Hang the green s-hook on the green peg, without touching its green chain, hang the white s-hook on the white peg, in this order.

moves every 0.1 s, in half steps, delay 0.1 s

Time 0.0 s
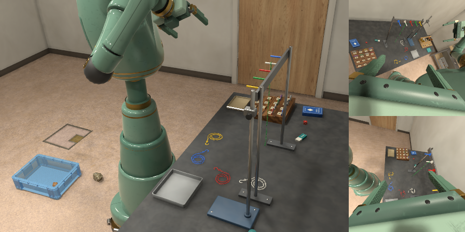C531 R506595542554568549584458466110e430613514 L537576654511567426415468459110e497585740

hold
R500504500 L500504500
R500514500e489504497 L500514500e496502510
R500528500e482512496 L500528500e496510516
R499540501e483526498 L499542501e496524516
R500550500e483534503 L499550501e496534513
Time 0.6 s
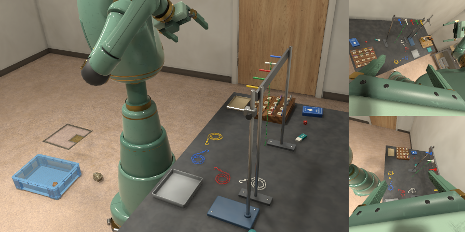C531 R506601542554568549584458466110e426616514 L537582654511567426415469459110e497587742

R500556500e483538506 L500556500e496540513
R500550500e487538505 L500550500e499538510
R499542501e494536500 L500544500e502536507
R500544500e496538502 L500544500e502538507
R500546500e494538503 L500544500e502538507
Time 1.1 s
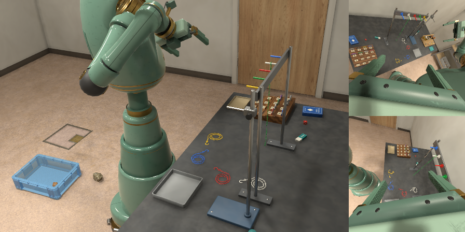C531 R506615542555568549584458466110e423626515 L538596654511567426415469459110e496598745

R500546500e494538503 L499544501e502538507
R499544501e494538503 L499544501e502540507
R499542501e494536503 L499544501e503538506
R499538501e496534502 L500538500e503534506
R500528500e500528497 L499526499e504524504
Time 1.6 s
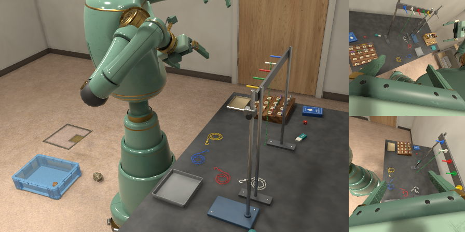C531 R506626542554568549584458466110e422636516 L538607654511567426415469459110e497608747

Re500512497 Le503510503
hold
R497500500
hold
hold
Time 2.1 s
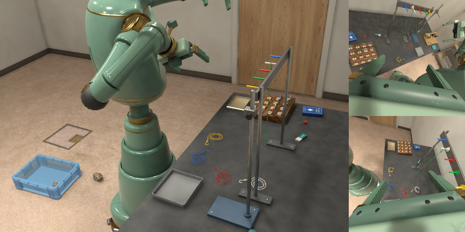C531 R505628542555568549584458465110e422638515 L537609654511567426415469459110e497609747

R510500501502504504460
R520498505502510510460
R531494508503516514460e542488473
R540492510505522518462e557490469
R547492511506528520500e566480468
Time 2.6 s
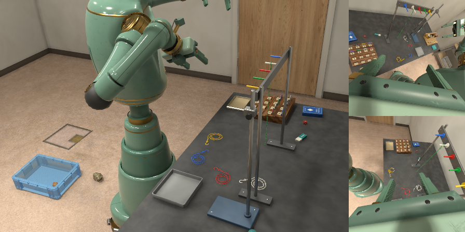C531 R512627543553572545583467455036e430635510 L537609654511567426415469459110e497609747

R550492511505530521500e563468468
R550492511503532520500 L499500501
R551490513503532520500
R551490513505532518500
R551492513505532518500
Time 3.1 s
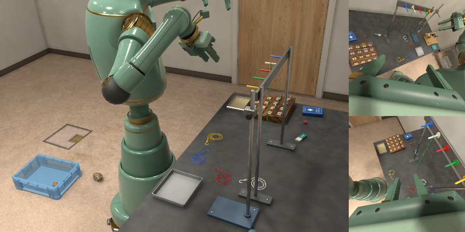C531 R524625546549580535573483434036e443627504 L537609654511567426415469459110e497609747

R551492513505534515500
R550490511505534515500
R548490513503534514500
R548492513503534514500
R551492513502534513500
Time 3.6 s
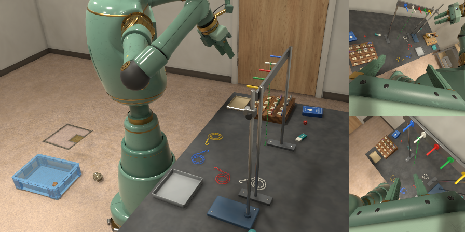C531 R539623549545586522549497413036e464611500 L537609654511567426415469459110e497609747

R551492513502534513500
R551492513503536511500
R550490514502536510500
R550490514500536508500
R548492513500536508500
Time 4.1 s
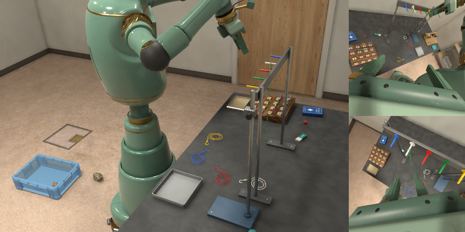C531 R553621552540591509518502402036e480598504 L537609654511567426415469459110e497609747

R550492511502536507500
R548494513500536506500
R546500510500536506500
R540506507499538504500e540466530
R535514503499538504500e532468527
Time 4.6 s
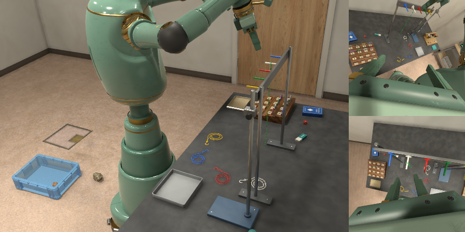C531 R566621554535594496483502401036e493588512 L538609654511567426415469459110e497609747

R531520502499536501500e529478525
R525526499499534501500e525486521
R518528498497530500500e520490516
R511524497497522500500
R506518497500514500500
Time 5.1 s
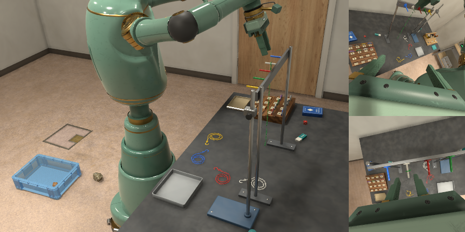C531 R572628554530594484456500410036e500584517 L538609654511567426415469459110e497609747

R501508499500506500500
hold
hold
hold
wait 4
R503508497500502500496
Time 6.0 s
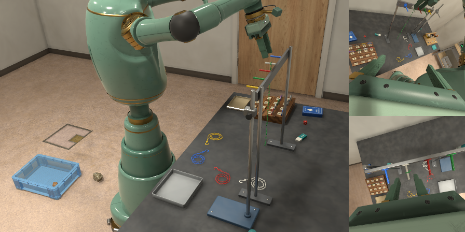C531 R572629554530594484453500412036e500584517 L537609654511567426415469459110e497609747

R507520493e496496499
R508526491501500499496
R510526493
R507526493
R508522494
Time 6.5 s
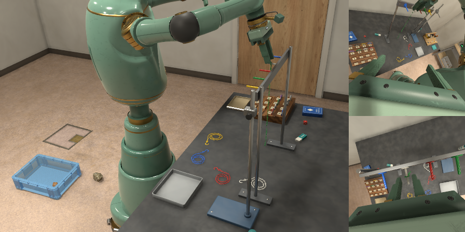C531 R574635552530594484453500412028e500585517 L537609654511567426415469459110e497609747

R507518496e503498503
R504514498e500492503
R501508499
hold
hold
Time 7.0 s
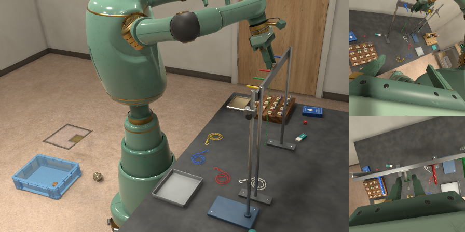C531 R575639551530594484453500412028e501585518 L537609654511567426415469459110e497609747

R499498501500500500496
hold
R499498501500500500496
R499498499500500500496
R499498499500500500496
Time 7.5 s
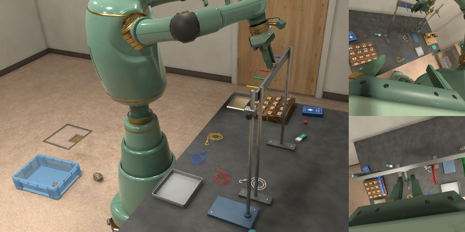C531 R575638551530594484453500412020e501584518 L537609654511567426415469459110e497609747

R499500499500500500496
R500500500500500500496
R499500501500500500496
hold
R500500500500500500496
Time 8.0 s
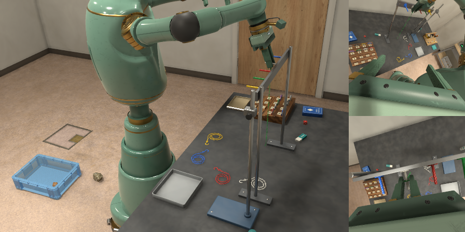C531 R575638551530594484453500412015e501584518 L537609654511567426415469459110e497609747

hold
R500496500
R499494499
hold
R499498501
hold
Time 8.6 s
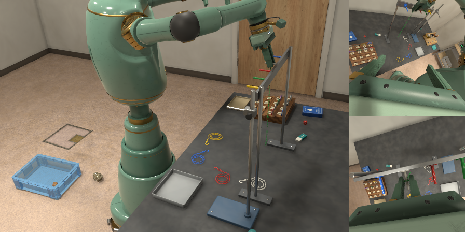C531 R575638551530594484453500412015e501584518 L537609654511567426415469459110e497609747

hold
hold
hold
R494498500
R489498503
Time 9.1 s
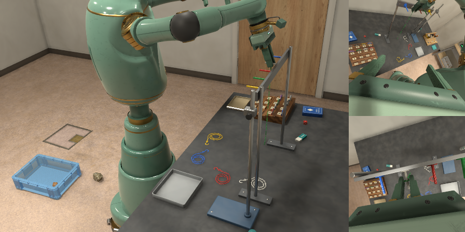C531 R575638551530594484453500412015e501584518 L537609654511567426415469459110e497609747

R485498508
R480500509
R479500511
R480498509
R480498509
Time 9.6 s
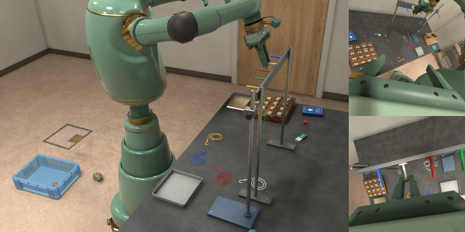C531 R571638553531594484453501412015e499584517 L537609654511567426415469459110e497609747

R478500509
R476500505
R474498498
R471498484
R468500467
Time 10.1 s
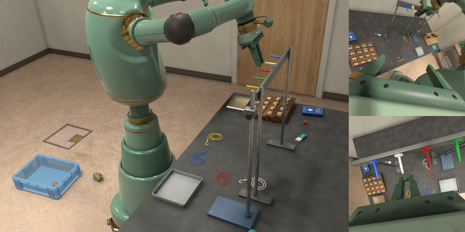C531 R564638554530594484453501412015e495585513 L538609654511566426415468459110e497609747

R469498454
R467498447500502503500
R470498444
R470500444
R473500441
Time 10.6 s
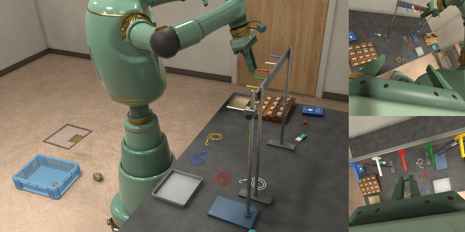C531 R557637542530594485453501412015e485592507 L537609654511566426415469459110e497609747

R476498441499500501500
R480498445
R484500452
R492500465
R497498477
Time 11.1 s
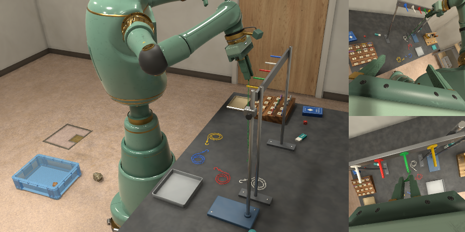C531 R552638528529595485453501412015e476603502 L537609654511567426415469459110e497609747

R498498490
hold
hold
hold
hold
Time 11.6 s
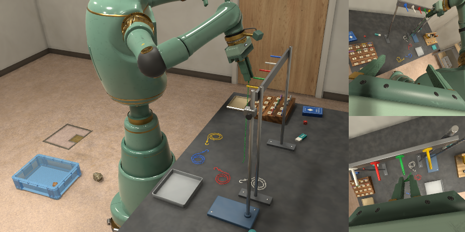C531 R552638527529594485453500412015e475605502 L537609654511567426415469459110e497609747

hold
hold
hold
R499498499
hold
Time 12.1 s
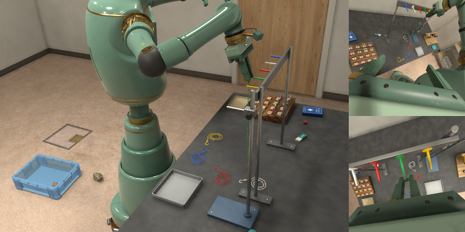C531 R551638526529595485453500412015e475605502 L537609654511567426415469459110e497609747

hold
hold
hold
hold
hold
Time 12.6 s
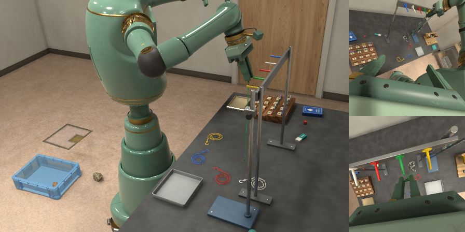C531 R551638526529595485453500412015e475605502 L537609654511567426415469459110e497609747

hold
hold
hold
R500500503
R502500504501500501500
R506500503
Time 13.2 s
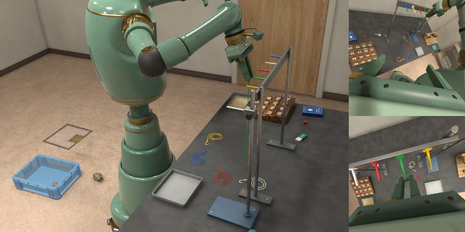C531 R552638527529595485453500412015e475604502 L537609654511567426415469459110e497609747

R508500500
R513500495500498500500
R517500494
R518500492
R518500492
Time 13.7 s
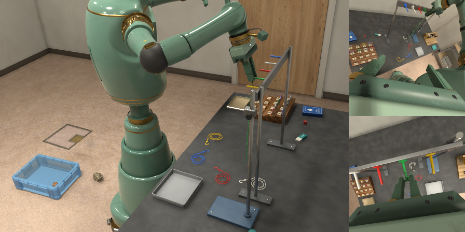C531 R556638526528595485454500411015e477601503 L537609654511567426415469459110e497609747

R518498490
R518498490
R517500491
R517500491
R514502494
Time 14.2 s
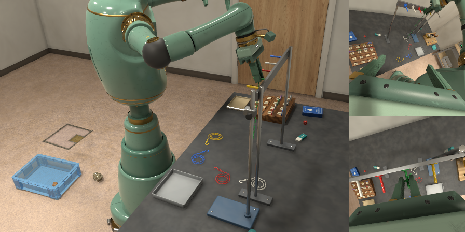C531 R560638523528595485453500411015e479598504 L537609654511567426415469459110e497609747

R510502495
hold
R501500499500500500519
hold
hold
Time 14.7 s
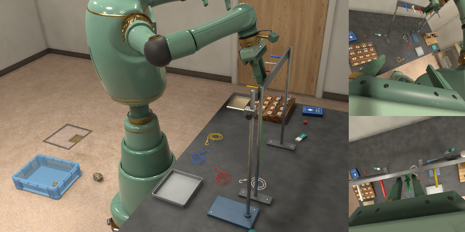C531 R562639522528595485453500412034e480597504 L537609654511567426415469459110e497609747

R499498501
hold
hold
hold
hold
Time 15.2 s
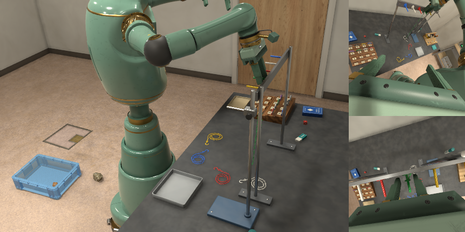C531 R562639522528595485453500412034e480597504 L537609654511567426415469459110e497609747

hold
hold
hold
hold
hold
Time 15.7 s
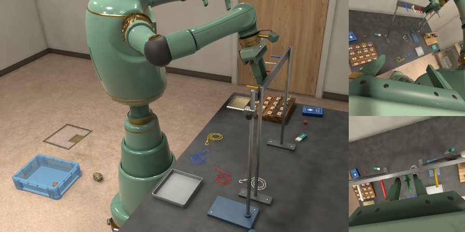C531 R562638522528595485453500412034e480597504 L537609654511567426415469459110e497609747

hold
hold
hold
hold
hold
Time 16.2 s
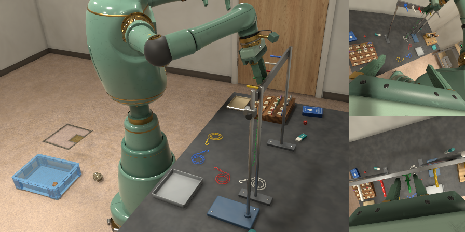C531 R562639522528595485453500412034e480597504 L537609654511567426415469459110e497609747

hold
hold
hold
hold
hold
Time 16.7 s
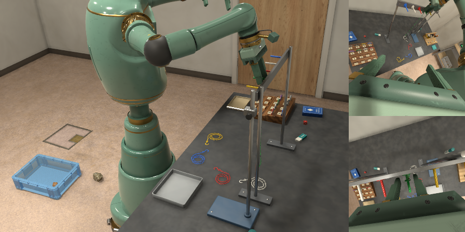C531 R562639522528595485453500412034e480597504 L537609654511567426415469459110e497609747

hold
hold
hold
hold
hold
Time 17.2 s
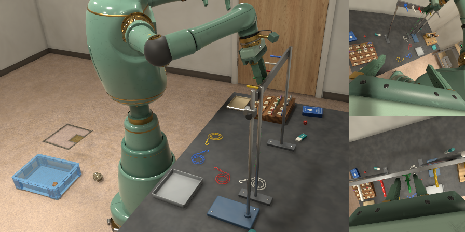C531 R562639522528595485453500412034e480597504 L537609654511567426415469459110e497609747

hold
hold
R482496508
R462492517
R444496527501506499500
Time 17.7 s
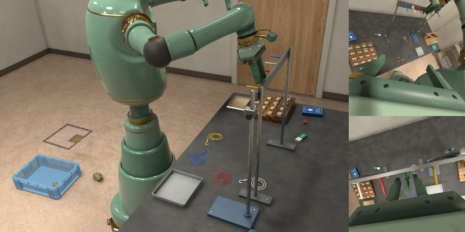C531 R560638523528595485453500411034e480598504 L538609654511567426415469459110e497609747

R432506532504516496503
R426526535508530494500
R425546533511542491500e457560493
R434560523514546491500e453558497
R447564513514548491500e453558500
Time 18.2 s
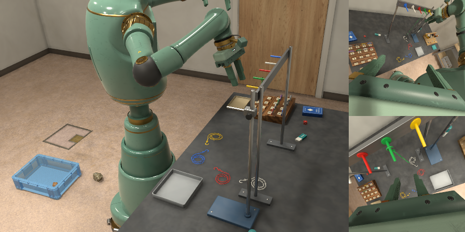C531 R542644532531594484434509425037e470612501 L537609654511567426415468459110e497609747

R462568503515548492500e458558504
R474574495514548494500
R484578488514548494500e466540507
R491578483515548492500e465530505
R492576479515546492500e465522505
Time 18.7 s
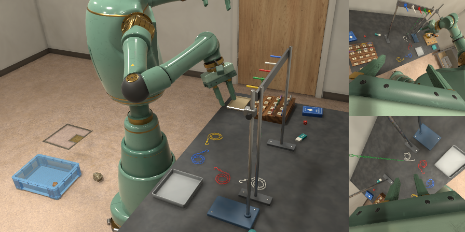C531 R534666531530594484409524467037e457627503 L537609654511567426415469459110e497609747

R492578479515546492500e469520507
R492578479515546492500e473522508
R494578478514548491500e479518508
R495578479514548491500e483514506
R494578478514548491500e483522509
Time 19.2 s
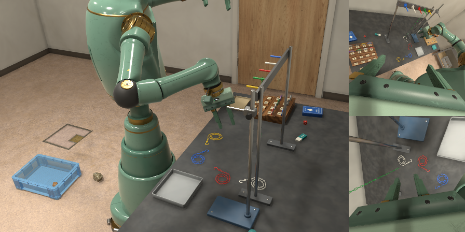C531 R533685526530594483405531508037e452631504 L537609654511567426415469459110e497609747

R494578478515548492500e485526510
R495576479515548492500e492520509
R498578479515546492500e495524511
R501580479517546494500e500532514
R508578480521546495500e508540518
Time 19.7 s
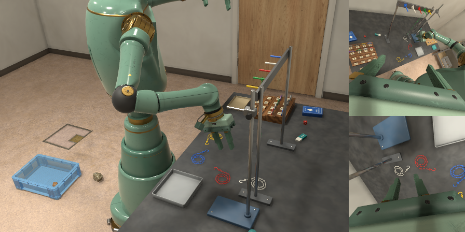C531 R531706521528595484420532551037e449637507 L537609654511567426415469459110e497609747

R514580480524544498500e512552525
R522580482527542501500
R528578485531540502500
R534570488531536505500
R535562492528530505500
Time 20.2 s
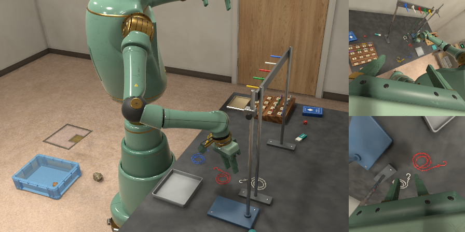C531 R538730516522598499450512586037e457654516 L537609654511567426415469459110e497609747

R528546496523522505500
R518528498516514504500
R510512498
hold
hold
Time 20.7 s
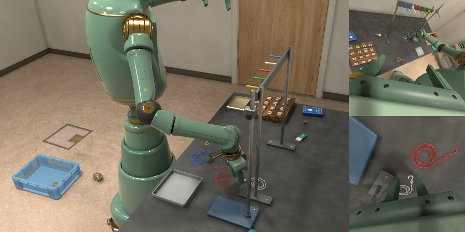C531 R542737516519598509460500591037e464659521 L537609654511567426415469459110e497609747

hold
hold
hold
R501498499
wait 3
R509506511499498504497
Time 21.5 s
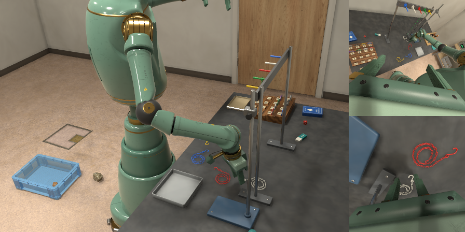C531 R543737516520598508459500591037e464659521 L537609654511567426415469459110e497609747

R516512521497496509500e533498506
R518516522497496509497e537496505
R515516517497498506497e530498506
R507514510499498501497
R502512504500500500497
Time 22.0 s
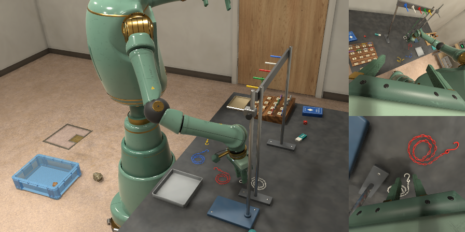C531 R547740520514599507457500590029e471658522 L538609654511567426415469459110e497609747

R499510501500500500497
R500506500500500500497
R500504500
R500504500
hold
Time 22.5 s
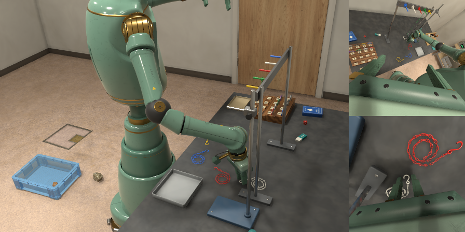C531 R547743520514599507457500590025e473660523 L537609654511567426415469459110e497609747

R500502500
R500504500500500500497
hold
R499504501500500500497
hold
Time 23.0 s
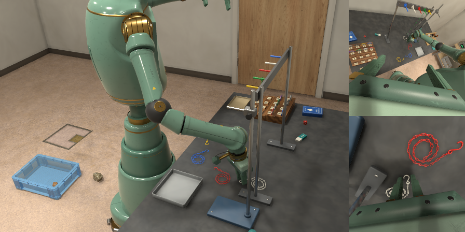C531 R547743520514599507457500590019e473660524 L537609654511567426415469459110e497609747

R497504500500500500497
hold
R499504499500500500497
hold
hold
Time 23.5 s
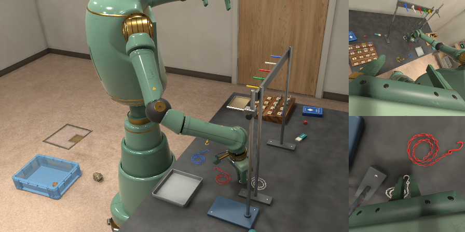C531 R547743520514599507457500590015e473660524 L537609654511567426415469459110e497609747

hold
R496484502499500499500
R492464503497496497500
R485436508491488489500
R475418518487480482500
R474406525484474479500
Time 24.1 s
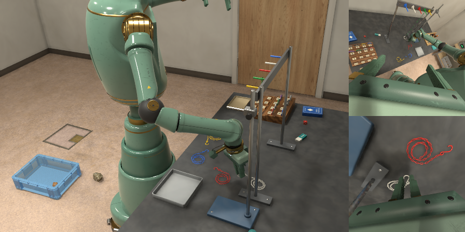C531 R544733521519598503452506588015e467656519 L538609654511567426415468459110e497609747

R480400533482466481500
R490400537478462485500
R497398541474458489500
R504402542476456494500
R508406544476456496500
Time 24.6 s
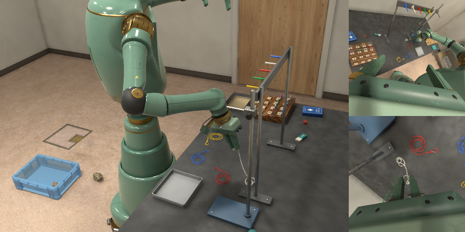C531 R540707530534594494430530565015e456640508 L537609654511567426415469459110e497609747

R510404545473456497500
R510404545472458498500
R510408542472458501500
R510406542472458501500
R508406541472458501500
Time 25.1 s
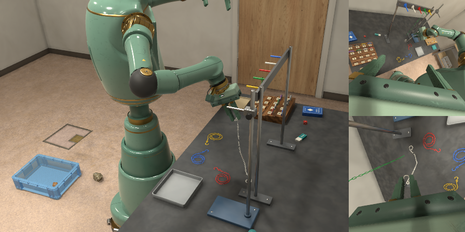C531 R543682541540590486413542523015e466622502 L537609654511567426415469459110e497609747

R508408541470460502500
R511410541470460502500
R514416538469460501500e553408520
R519424535467460500500e552412530
R524432533467462500500e548416531
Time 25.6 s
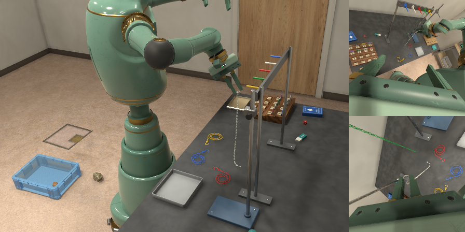C531 R546659551547585477412542478015e480599504 L537609654511567426415469459110e497609747

R528442529467464500500
R529446525465464500500
R533450523463466498500
R533452523463468498500
R536458520463468498500
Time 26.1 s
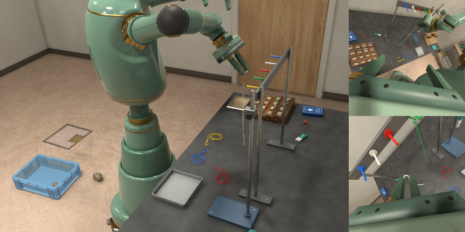C531 R554644557556576467426529439015e492578514 L537609654511567426415469459110e497609747

R537464516460468498500
R538476503463472498500
R537486493467478500500
R529494489476484499500
R520498491482488499500
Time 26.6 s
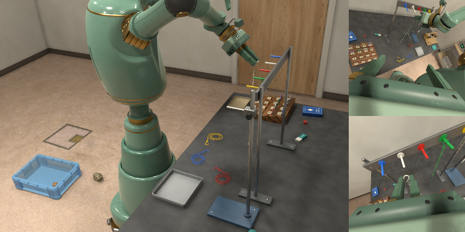C531 R564637559566564459444505417015e498566525 L537609654511567426415469459110e497609747

hold
R501500499
hold
hold
hold
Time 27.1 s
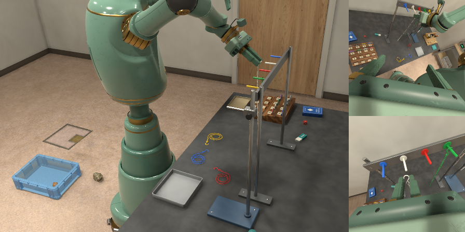C531 R566638558567561458447500415015e499565527 L537609654511567426415469459110e497609747

hold
hold
hold
hold
hold
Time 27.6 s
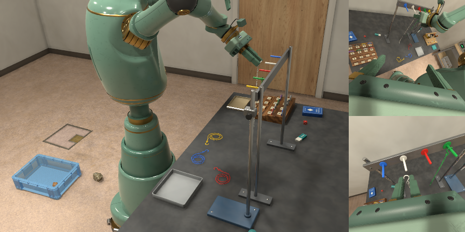C531 R566638558567561458447500415015e499565527 L537609654511567426415469459110e497609747

hold
hold
hold
hold
hold
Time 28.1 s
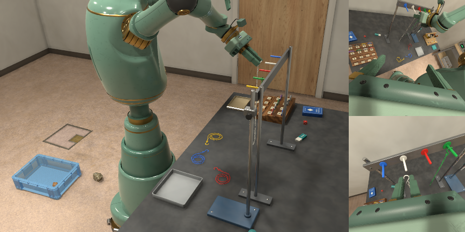C531 R566638558567561458447500415015e499565527 L537609654511567426415469459110e497609747

hold
hold
hold
hold
hold
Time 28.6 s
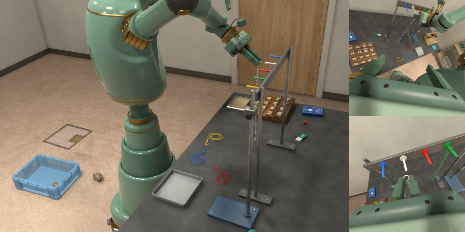C531 R566638558567561458447500415015e499565527 L537609654511567426415469459110e497609747

hold
hold
hold
hold
hold
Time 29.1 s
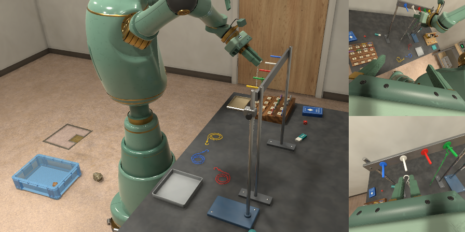C531 R566638558567561458447500415015e499565527 L537609654511567426415469459110e497609747

hold
hold
hold
hold
hold
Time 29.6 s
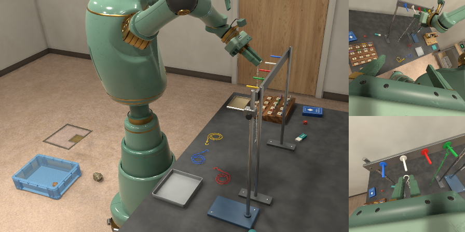C531 R566638558567561458447500415015e499565527 L537609654511567426415469459110e497609747

hold
hold
hold
hold
R499496499
R497496497
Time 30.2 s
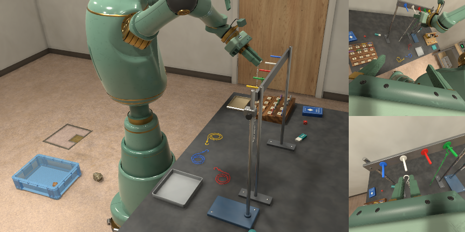C531 R566637558567561458447500415015e499565527 L537609654511567426415469459110e497609747

R500494494
R504494490
R510494490
R515496490
R517498491
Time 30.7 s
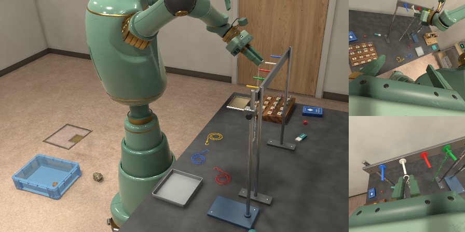C531 R567636556567561458447500415015e498566526 L537609654511567426415469459110e497609747

R517500491
R517498491
R515498490
R517500491
R515502492
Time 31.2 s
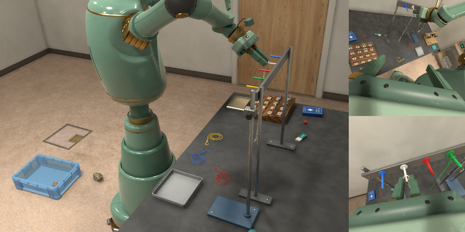C531 R572637553567561458447500415015e498567525 L537609654511567426415469459110e497609747

R513502493
R510500495
hold
hold
hold
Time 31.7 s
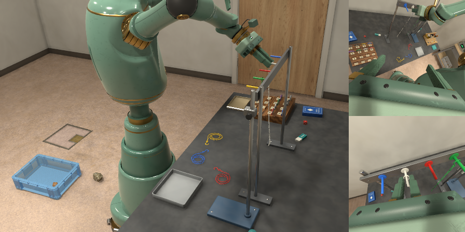C531 R575637552567561458447500415015e499568525 L537609654511567426415469459110e497609747

hold
hold
hold
hold
R499500501500500500525
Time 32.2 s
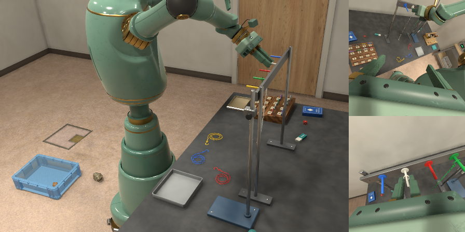C531 R575637552567561458447500415015e499568525 L537609654511567426415469459110e497609747

hold
hold
hold
hold
R490498505
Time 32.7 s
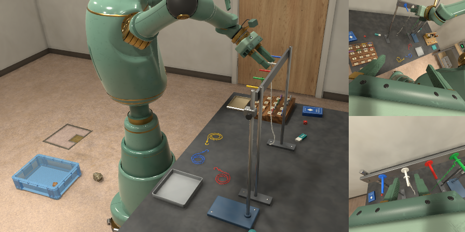C531 R575637552567561458447500415040e499568525 L537609654511567426415469459110e497609747

R478498509
R464496518
R453494524
R447490527
R447488527
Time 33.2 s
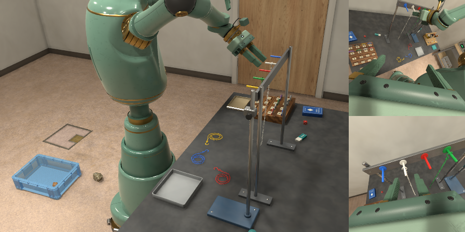C531 R565636557568561459448500415040e497565526 L537609654511567426415469459110e497609747

R455490521
R469490515499502501500
R482494508
hold
R500500500500500500500
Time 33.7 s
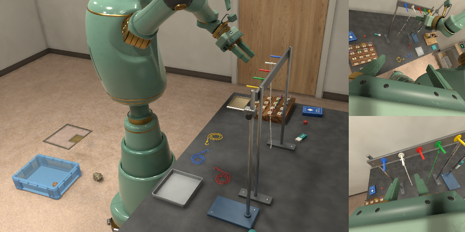C531 R558634561567561458447500415040e496562528 L537609654511567426415469459110e497609747

hold
hold
hold
hold
hold
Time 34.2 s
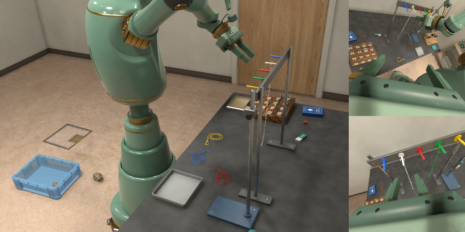C531 R558634560567561458447500415040e497562528 L537609654511567426415469459110e497609747

hold
hold
hold
hold
hold
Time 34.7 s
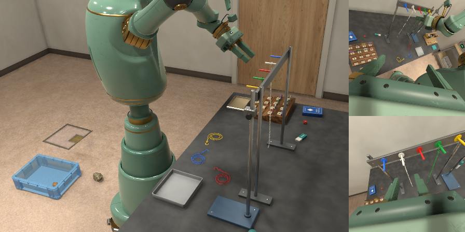C531 R558634560567561458447500415040e497562528 L537609654511567426415469459110e497609747

hold
hold
hold
hold
hold
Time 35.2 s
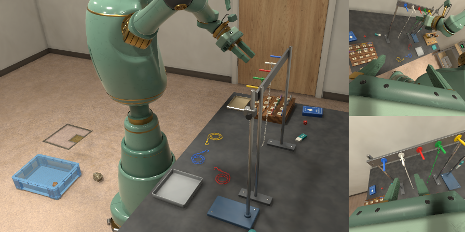C531 R558634560567561458447500415040e497562528 L537609654511567426415469459110e497609747

hold
hold
hold
hold
hold
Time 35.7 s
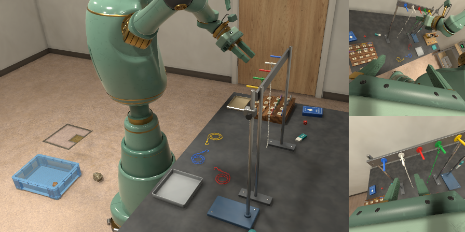C531 R558634560567561458447500415040e497562528 L537609654511567426415469459110e497609747

hold
hold
hold
hold
hold
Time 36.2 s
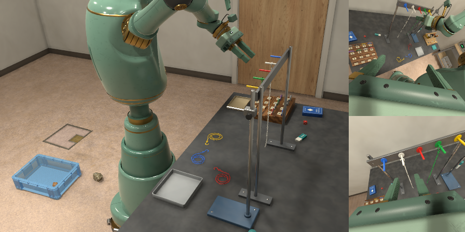C531 R558634560567561458447500415040e497562528 L537609654511567426415469459110e497609747

done
